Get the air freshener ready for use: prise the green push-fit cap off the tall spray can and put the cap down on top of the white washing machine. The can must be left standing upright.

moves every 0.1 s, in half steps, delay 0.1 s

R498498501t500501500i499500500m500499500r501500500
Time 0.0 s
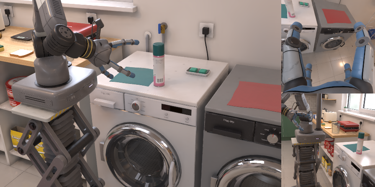C526 R483592505571546554539538416126t500427623i572500623m500572623r428500623e421534531

R504502509501500504500t500512500i488500500m500488500r512500500
R512508521502498512500
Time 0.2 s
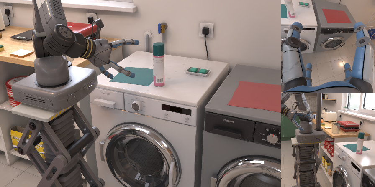C526 R483592505570546554539539416126t500429623i571500623m500571623r429500623e421534531

R523514536504496522500t500510499i490500499m500490499r510500499
R531520548505496530500t500507499i490500499m500490499r510500499
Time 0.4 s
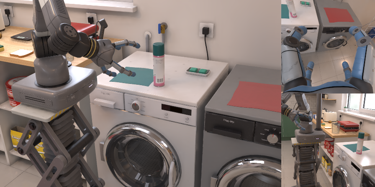C526 R485593508567550555537542417109t500439623i561500624m500561624r439500624e422534532

R535524557504496533500t500506500i496500500m500496500r504500500
R534526560502498533500t500505500i495500500m500495500r505500500
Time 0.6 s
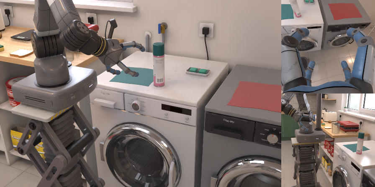C526 R489596513559556557533548419100t500443623i556500623m500556623r444500623e424534534

R533524562499500535500t500501500i498500500m500498500r502500500
R532522565497500536500t500503501i484500500m500484500r516500500
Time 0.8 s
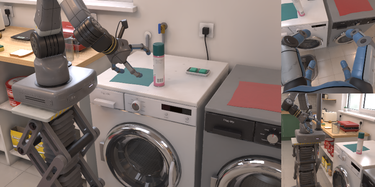C526 R493600520551563558527553419095t500446623i554500623m500554623r446500623e427533536

R529524568494500534500t500502500i498500500m500498500r502500500
R529524570489502532500t500505500i493500500m500493500r507500500
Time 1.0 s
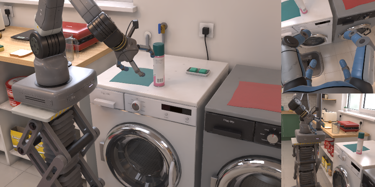C526 R496603528541571557519554418087t500447624i548500623m500548623r452500623e430532540

R530522576486506529500t500501500i505500500m500505500r495500500
R531520585483508528500
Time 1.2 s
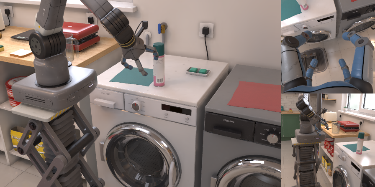C526 R500606536533578553512552415084t500449623i547500623m500547623r453500623e432532543

R530516589482508524500t500499500
R530512594479510517500
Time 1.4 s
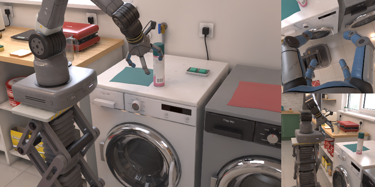C526 R503609546525585546504547412088t500448624i550500623m500550623r450500623e434531548

R528510594478512511500
R524506596481512505500
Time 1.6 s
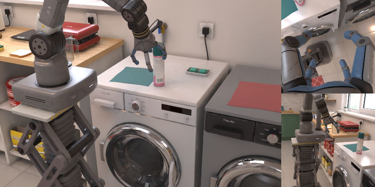C526 R507610556522590538498539408089t500448623i551500623m500551623r449500623e435531553

R523500598483510500500
R521496599487510494500
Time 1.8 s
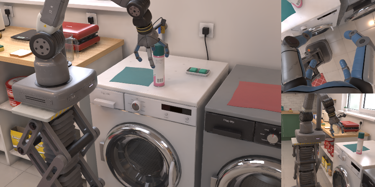C526 R510611567522593530493532405089t500448623i551500623m500551623r449500623e435530558

R517492599491510488500
R510490597495508487500
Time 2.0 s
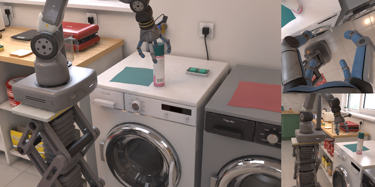C526 R512611578525594524491527404089t500448623i551500623m500551623r449500623e435530563

R506490598497506486500
R503488597501506485500
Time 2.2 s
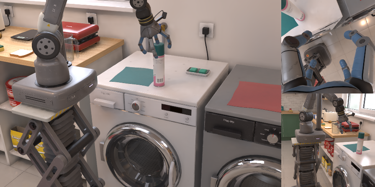C526 R513610589530593522489526404089t500448623i551500623m500551623r449500623e434530567

R500488599505504485500
R493488599508502486500
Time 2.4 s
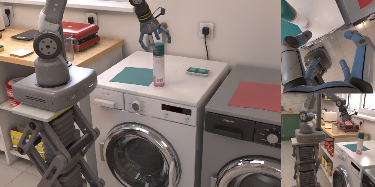C526 R514609600536591521489527404089t500448623i551500623m500551623r449500623e433529570

R489488599510500487500
R486488598512500487500
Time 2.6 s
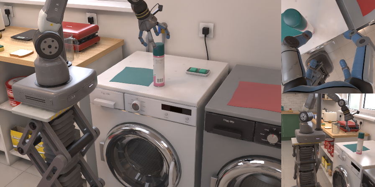C526 R513608611540589523489530405089t500448623i551500623m500551623r449500623e433530573

R486492591515500488500
R485498583513498490500
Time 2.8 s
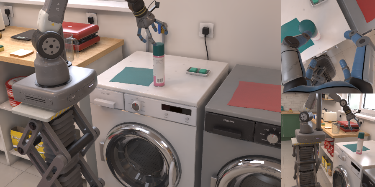C526 R512607622545585527491534406089t500448623i551500623m500551623r449500623e432530576

R490504568510498494500
R498512550509498495500
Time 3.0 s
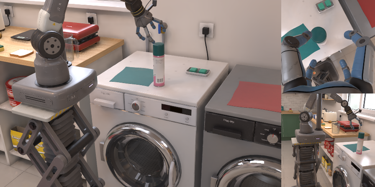C526 R511607631547583531493538408089t500448623i551500623m500551623r449500623e432530579

R500512528
hold
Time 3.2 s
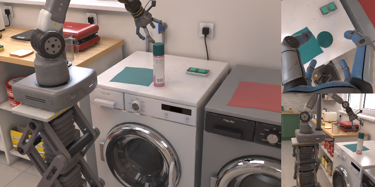C526 R511609636548581533494541409089t500448623i551500623m500551623r449500623e433532581

R497498499
hold
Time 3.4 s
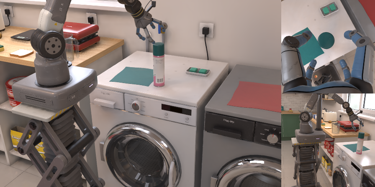C526 R511610637548581533494541409089t500448623i551500623m500551623r449500623e434532582

hold
hold
hold
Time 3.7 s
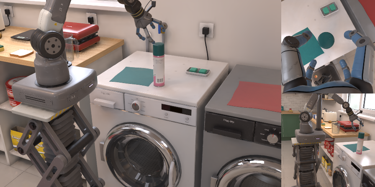C526 R511610636548581533494541409089t500448623i551500623m500551623r449500623e434532582

R497496497
hold
hold
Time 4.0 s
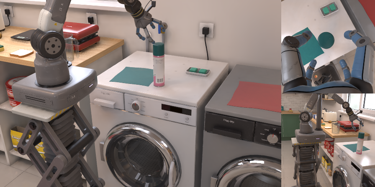C526 R511609636548581533494541409089t500448623i551500623m500551623r449500623e434532582

hold
R509494507496500506500t500506500i496500500m500496500r504500500
R522492517492500512500
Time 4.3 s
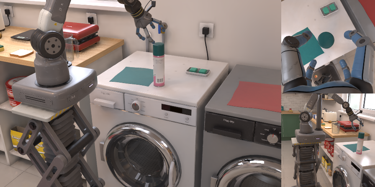C526 R511609636548581533494541409089t500448623i551500623m500551623r449500623e434532582

R529494525486498520500i496500500m500496500r504500500
R530500527483498524500t500498500i500500499m500500499r500500499
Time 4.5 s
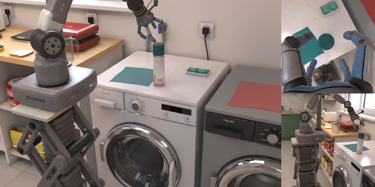C526 R513609638544584531492538408083t500453623i549500623m500549623r451500623e437534584

R523520521483500524500t500505499i489500499m500489499r511500499
R515542516486500520500t500502500i497500500m500497500r503500500
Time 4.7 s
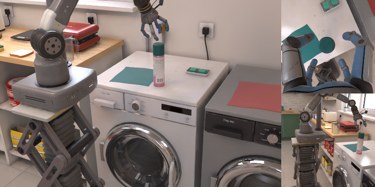C526 R517609641536590526490531405081t500453623i548500623m500548623r452500623e442539588

R505562509491500514500t500509499i486500499m500486499r514500499
R499572503496500506500t500499500i503500500m500503500r497500500
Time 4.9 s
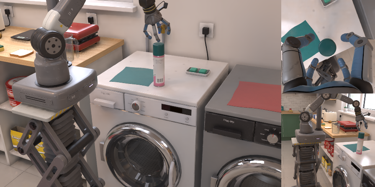C526 R518614643528594520487525404073t500456623i542500623m500542623r458500623e448545592

R495568498498500501500i504500500m500504500r496500500
R492562497
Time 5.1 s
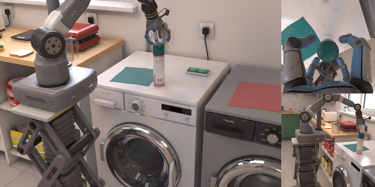C526 R519622644525595518487522403066t500459623i539500623m500539623r461500623e451548594

R492550495
R494536496
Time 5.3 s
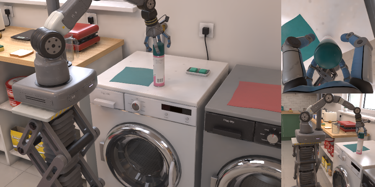C526 R518630643525595518486521403075t500456623i544500623m500544623r456500623e452550595

R497518497
hold
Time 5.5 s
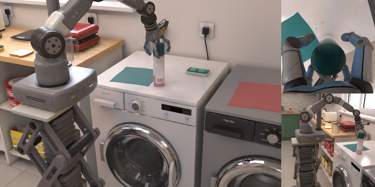C526 R518634643525595518486521403076t500455623i545500623m500545623r455500623e452551596

hold
hold
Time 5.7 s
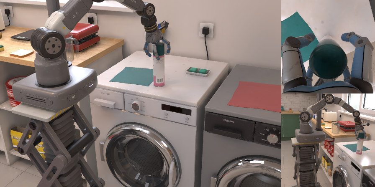C526 R518635643525595518486522403076t500455623i545500623m500545623r455500623e453551596

hold
Rt500505500i495500500m500495500r505500500
hold
Rt500505500i495500500m500495500r505500500
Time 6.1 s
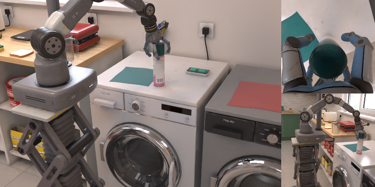C526 R518635643525595518486522403074t500456623i544500623m500544623r456500623e453551596

Rt500505500i495500500m500495500r505500500
Rt500505500i495500500m500495500r505500500
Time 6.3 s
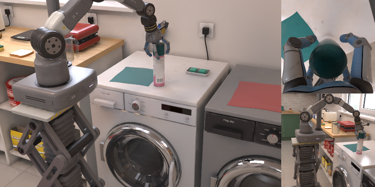C526 R518635643525595518486522403067t500460623i540500623m500540623r460500623e453551596

Rt500505500i495500500m500495500r505500500
Rt500505500i495500500m500495500r505500500
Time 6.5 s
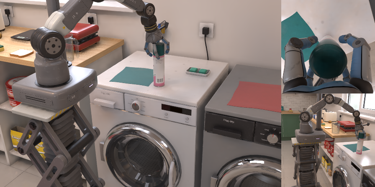C526 R518635643525595518486522403061t500463623i538500623m500538623r462500623e453551596

Rt500505500i495500500m500495500r501500500
Rt500505500i495500500m500501500r499500500
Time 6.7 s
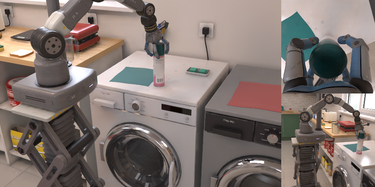C526 R518635643525595518486522403056t500466623i535500623m500536623r464500623e453551596

Rt500501500i499500500m500499500r501500500
Rt500509497i488500496m500486496r515500496
R497498497t500517494i476500491m500473491r527500491
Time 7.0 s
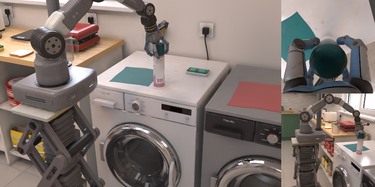C526 R518635643525595518486522403055t500467623i533500623m500536623r464500623e453551596

R497500499t500524490i468500485m500465485r534500485
R497506499t500523490m500467485
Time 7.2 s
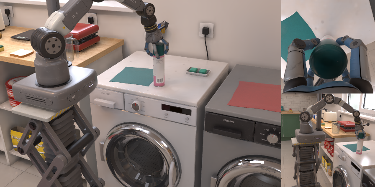C526 R517635643525595518486522403052t500469623i532500623m500534623r466500623e453551596

R499512498503498497500r532500486
R500514500505498492500
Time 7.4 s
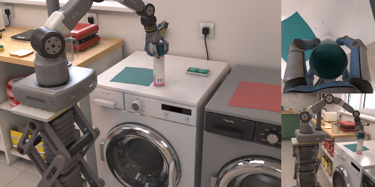C526 R517635643525595518486522403051t500469623i531500622m500534622r467500622e453551596

R500514500508500488500m500468487
R503514501510500487500
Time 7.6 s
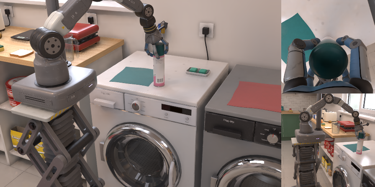C526 R518635643529594520488525404051t500469623i532500622m500534622r467500622e452551596

R503512503511500485500r530500488
R503512501509500486500
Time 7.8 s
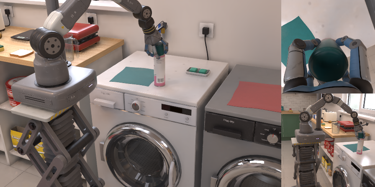C526 R518635643533591524489529405049t500470622i530500622m500533622r468500621e451549595

R503512501510500487500
R503510503508500488500
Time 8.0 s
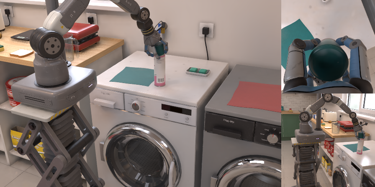C526 R518635643537589526490532406050t500470623i531500623m500533621r468500621e450548594

R503510503507500491500t500517493i476500490m500476492r523500492
R503508503508500493500t500506498i491500497m500491498r509500498
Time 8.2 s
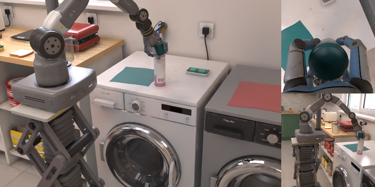C526 R518635643539588527491533406050t500469623i531500623m500533621r468500621e450547594

R503506501506500493500t500499500i501500500m500501501r499500501
Rt500497500i503500500m500503501r497500501
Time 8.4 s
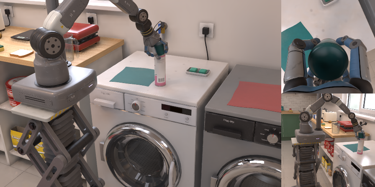C526 R518635643540587528491535407051t500469623i532500623m500533621r468500621e450547594

Rt500496500i504500500m500504501r496500501
R499500498t500486500i514500500m500513501r486500501
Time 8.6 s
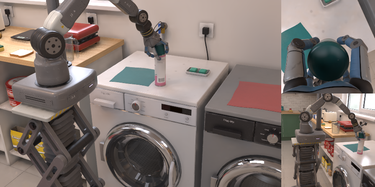C526 R519636644541586529492535407056t500466623i534500623m500536622r465500622e450547594

Rm500515501r484500501
Rt500492500i509500500m500508500r492500500
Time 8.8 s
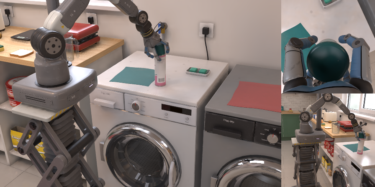C526 R519636644542586530492536407070t500458623i541500623m500542623r458500623e450547594

Ri503500500m500501500
Rr502500500
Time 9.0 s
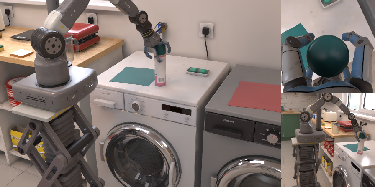C526 R519636644542586530492536407080t500454623i546500623m500548623r452500623e450547594

R497496499
R495490498501500497500
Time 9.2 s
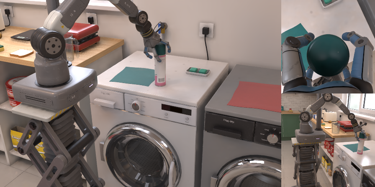C526 R519636644542586530492536407079t500454623i546500623m500547623r453500623e450547594

R492482497504500494500
R492472495505500492500
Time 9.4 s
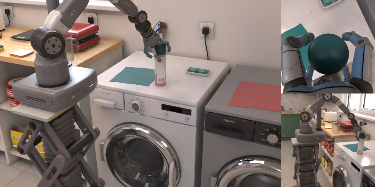C526 R519636644542585530492537407079t500454623i546500623m500547623r454500623e449546593

R491468493507500491500
R491472493505500492500
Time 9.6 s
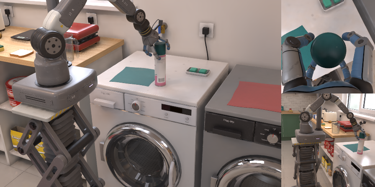C526 R518632643546583533494540408079t500454623i546500623m500546623r454500623e448544592

R492478495504500494500
R495486498
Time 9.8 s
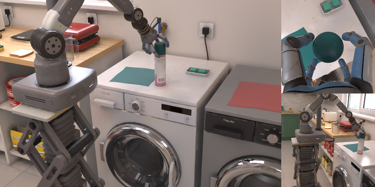C526 R517629642548581534495541409079t500454623i546500623m500546623r454500623e446542591

hold
hold
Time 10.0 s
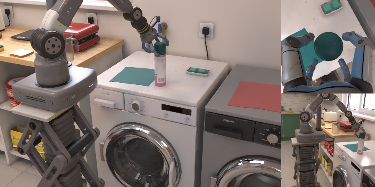C526 R517628642549580535495542409079t500454623i546500623m500546623r454500623e445541590

hold
R503498501494500507500t500502500i497500500m500497500r504500500
R508496505489500515500t500507499i489500499m500489499r511500499
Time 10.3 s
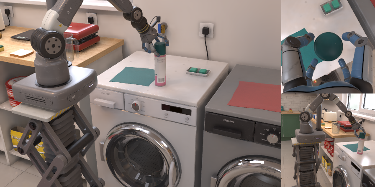C526 R517628642549580535495542409079t500454623i546500623m500546623r454500623e445541590

R512494508488500518500t500503500i496500500m500496500r504500500
R511494506489500517500t500509499i488500498m500488498r511500498
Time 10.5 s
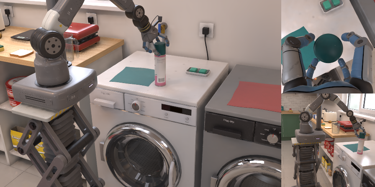C526 R518628643544584531493538408073t500457623i543500623m500543623r458500623e446543591

R505496502494500511500t500498500i503500500m500503500r496500500
R499496498497500503500
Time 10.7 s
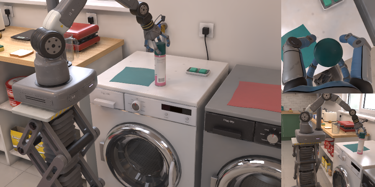C526 R519628644538588528491533406065t500460623i539500623m500539623r462500623e448545593

Rm500507501r493500501
Rt500505500i495500500m500496500r504500500
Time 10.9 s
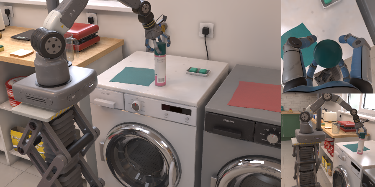C526 R519628644537589526490532406068t500458623i540500623m500540623r460500623e449546593

Rt500505500i495500500m500495500r505500500
Rt500505500i495500500
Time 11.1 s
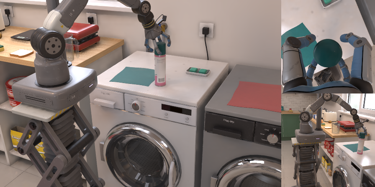C526 R519628644537589526490532406070t500458623i541500623m500542623r458500623e449546593

Rt500504500i495500500m500495500r505500500
Rt500504500i495500500m500495500
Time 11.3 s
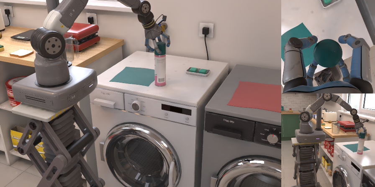C526 R519628644537589526490532406062t500462623i537500623m500538623r462500623e449546593

Rt500504500i495500500m500495500r501500500
Rt500502500i500500501m500501500r499500500
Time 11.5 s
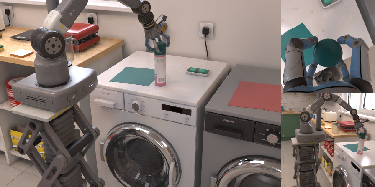C526 R519628644537589526490532406058t500464623i535500623m500536623r463500623e449546593

Rt500504499i493500498m500492498r508500498
Rt500510497i485500495m500484495r517500496
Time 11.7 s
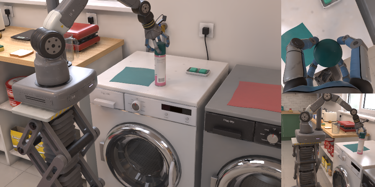C526 R519628644537589526490532406057t500465623i534500623m500536623r463500623e449546593

Rt500514496i479500493m500478493r522500494
hold
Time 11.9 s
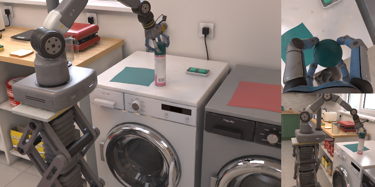C526 R519628644537589526490532406055t500466623i533500623m500535623r464500623e449546593

R499492498i481500494
R499486498
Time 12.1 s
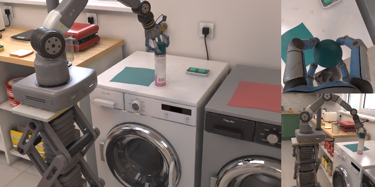C526 R519628644537589526490532406053t500467622i532500622m500534622r465500623e449546593

R497476499
R497470499
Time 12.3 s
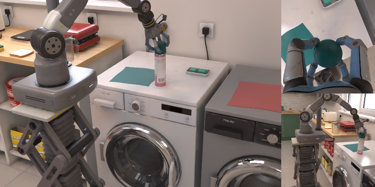C526 R520627644537589526490532406053t500467622i532500622m500534622r465500623e448545593

R497478499
hold
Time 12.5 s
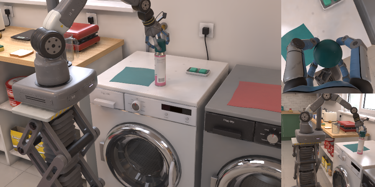C526 R519624644537589526490532406053t500467622i532500622m500534622r465500623e448544592

hold
hold
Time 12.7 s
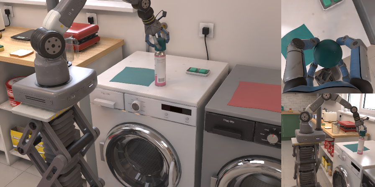C526 R519623644537589526490532406053t500467622i532500622m500534622r465500623e447544592

R497456499
R500420496
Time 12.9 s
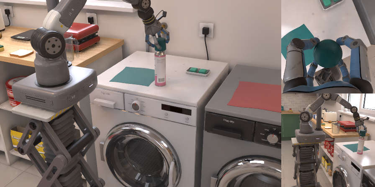C526 R519622644536589526490532406053t500467622i532500622m500534622r465500623e447544592

R519438478504506494500
R542476458507514491500
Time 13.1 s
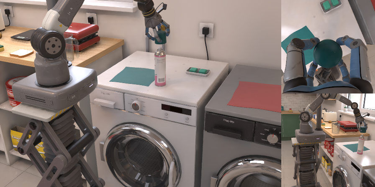C526 R520613643538589527490532406053t500467622i532500622m500534622r465500623e446542590

R557508443505516492500
R563534437503516492500
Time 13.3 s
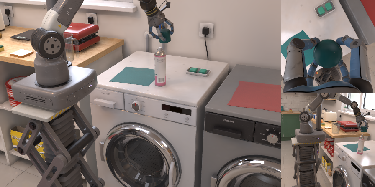C526 R526612638542587527486535408053t500467622i532500622m500534622r465500623e446541588

R558558445501514497500
R544576457498512501500
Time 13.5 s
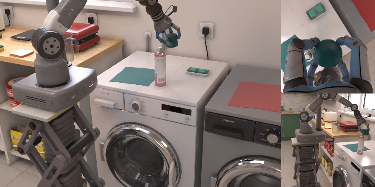C526 R534617631545586525481537409053t500467622i532500622m500534622r465500623e450543587

R531588469499508503500
R519594478499506503500
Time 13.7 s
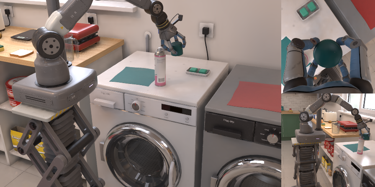C526 R538627627545586522477536409053t500467622i532500622m500534622r465500623e455548587

R511598485497504503500
R502600489497504503500
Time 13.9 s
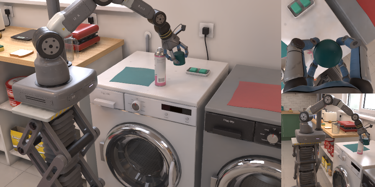C526 R540638625544587521475535410053t500467622i532500622m500534622r465500623e459553587

R495600493499502503500
R492594495
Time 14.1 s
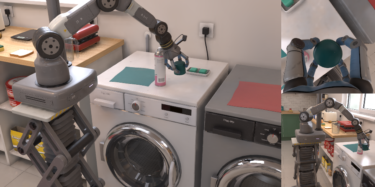C526 R541649624543588519473533410053t500467622i532500622m500534622r465500623e463559589

R488580496500500500500
R487564499i482501494m499480494r520501494
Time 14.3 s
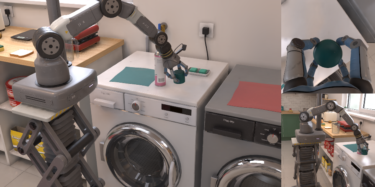C526 R540660623543588519473533410053t500467622i532500622m500534622r465500623e466565590

R489542500i482501494m499480494r520501494
R496524500i482501494m499480494r520501494
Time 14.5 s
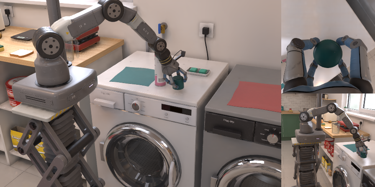C526 R539666623543588519472533410053t500467622i532500622m500534622r465500623e467569591

R497510499i482501494m499480494r520501494
R497504499t500509498i486501496m499485496r516501496
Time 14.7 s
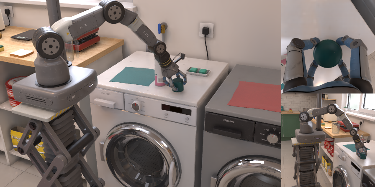C526 R539669624543588519473533410053t500467622i532500622m500534623r465500623e468572591

R497500499t500503499i495500499m500495499r505500499
Rt500499500i501500500m500501500r499500500
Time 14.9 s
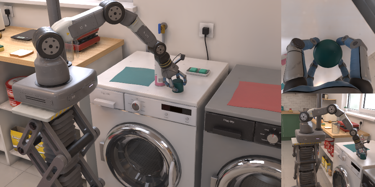C526 R539669624543588519473533410054t500467623i532500623m500534623r465500623e468572591

Rt500497500i503500500m500503500r497500500
Rt500495500i504500500m500505500r495500500
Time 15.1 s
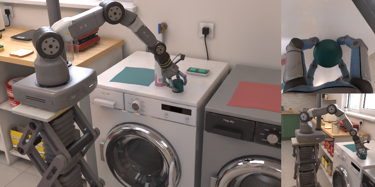C526 R539669624543588519473533410057t500465623i534500623m500536623r463500623e468572591

Rt500488500i513500500m500512500r488500500
Rt500490500i511500500m500509500r491500500
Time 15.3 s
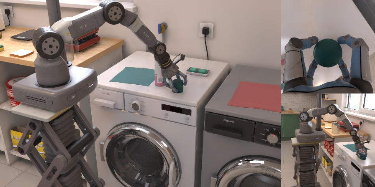C526 R539669624543588519473533410063t500462623i536500623m500538623r461500623e468572591

Rr495500500
Ri503500500m500502500
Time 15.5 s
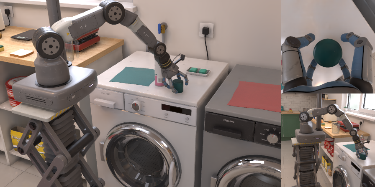C526 R539669623543588519473533410077t500455623i544500623m500545623r454500623e468572591

hold
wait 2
R492472497t500489500i512500500m500512500r488500500
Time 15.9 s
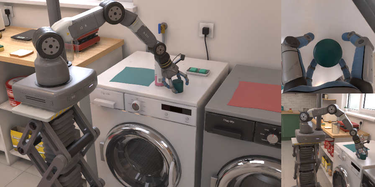C526 R539669624543588519473533410079t500454623i546500623m500546623r454500623e468572591

R488446492t500484500i517500500m500517500r483500500
R485428489501502497500t500486500m500514500r486500500
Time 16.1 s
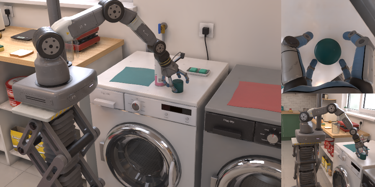C526 R538666623543588519473533410091t500448623i552500623m500552623r448500623e468570591

R483420485503504492500
R486418480504504488500
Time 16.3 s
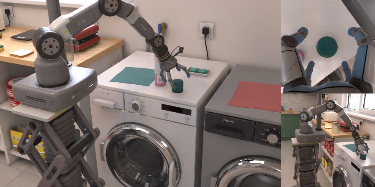C526 R537657622545587520472534410109t500438623i561500623m500561623r439500623e465564590

R489418476506504487500
R492420473506506489500
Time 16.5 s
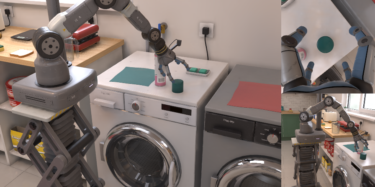C526 R536649620549585521473537411111t500437623i563500623m500562623r438500623e461556587

R495426470505506490500
R497438471503504490500
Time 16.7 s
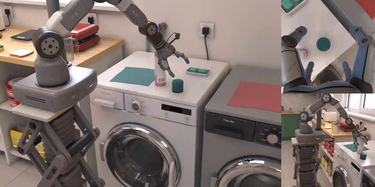C526 R535640617553582521472541413112t500437623i563500623m500562623r438500623e457550585

R499452477503502492500
R501472485
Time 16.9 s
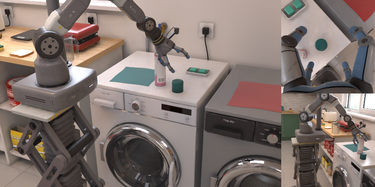C526 R535634614557580522473543414112t500437623i563500623m500562623r438500623e454545582

hold
hold
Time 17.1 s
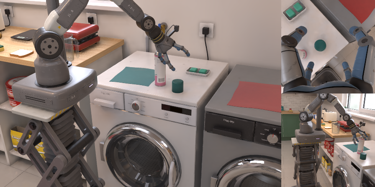C526 R535632612557579522473544414112t500437623i563500623m500562623r438500623e453543581

hold
hold
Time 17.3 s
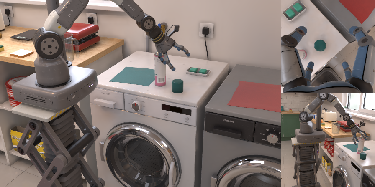C526 R536632613557579522473543414112t500437623i563500623m500562623r438500623e453543581

hold
hold
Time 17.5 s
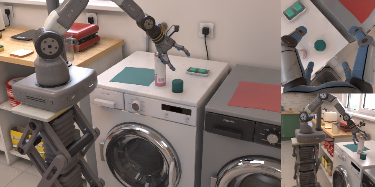C526 R536632613557579522473543414112t500437623i563500623m500562623r438500623e453543581

hold
hold
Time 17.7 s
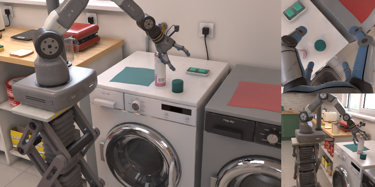C526 R536632613557579522473543414112t500437623i563500623m500562623r438500623e453543581

hold
hold
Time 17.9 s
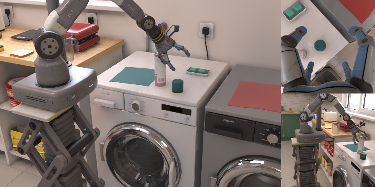C526 R536632613557579522473543414112t500437623i563500623m500562623r438500623e453543581

done
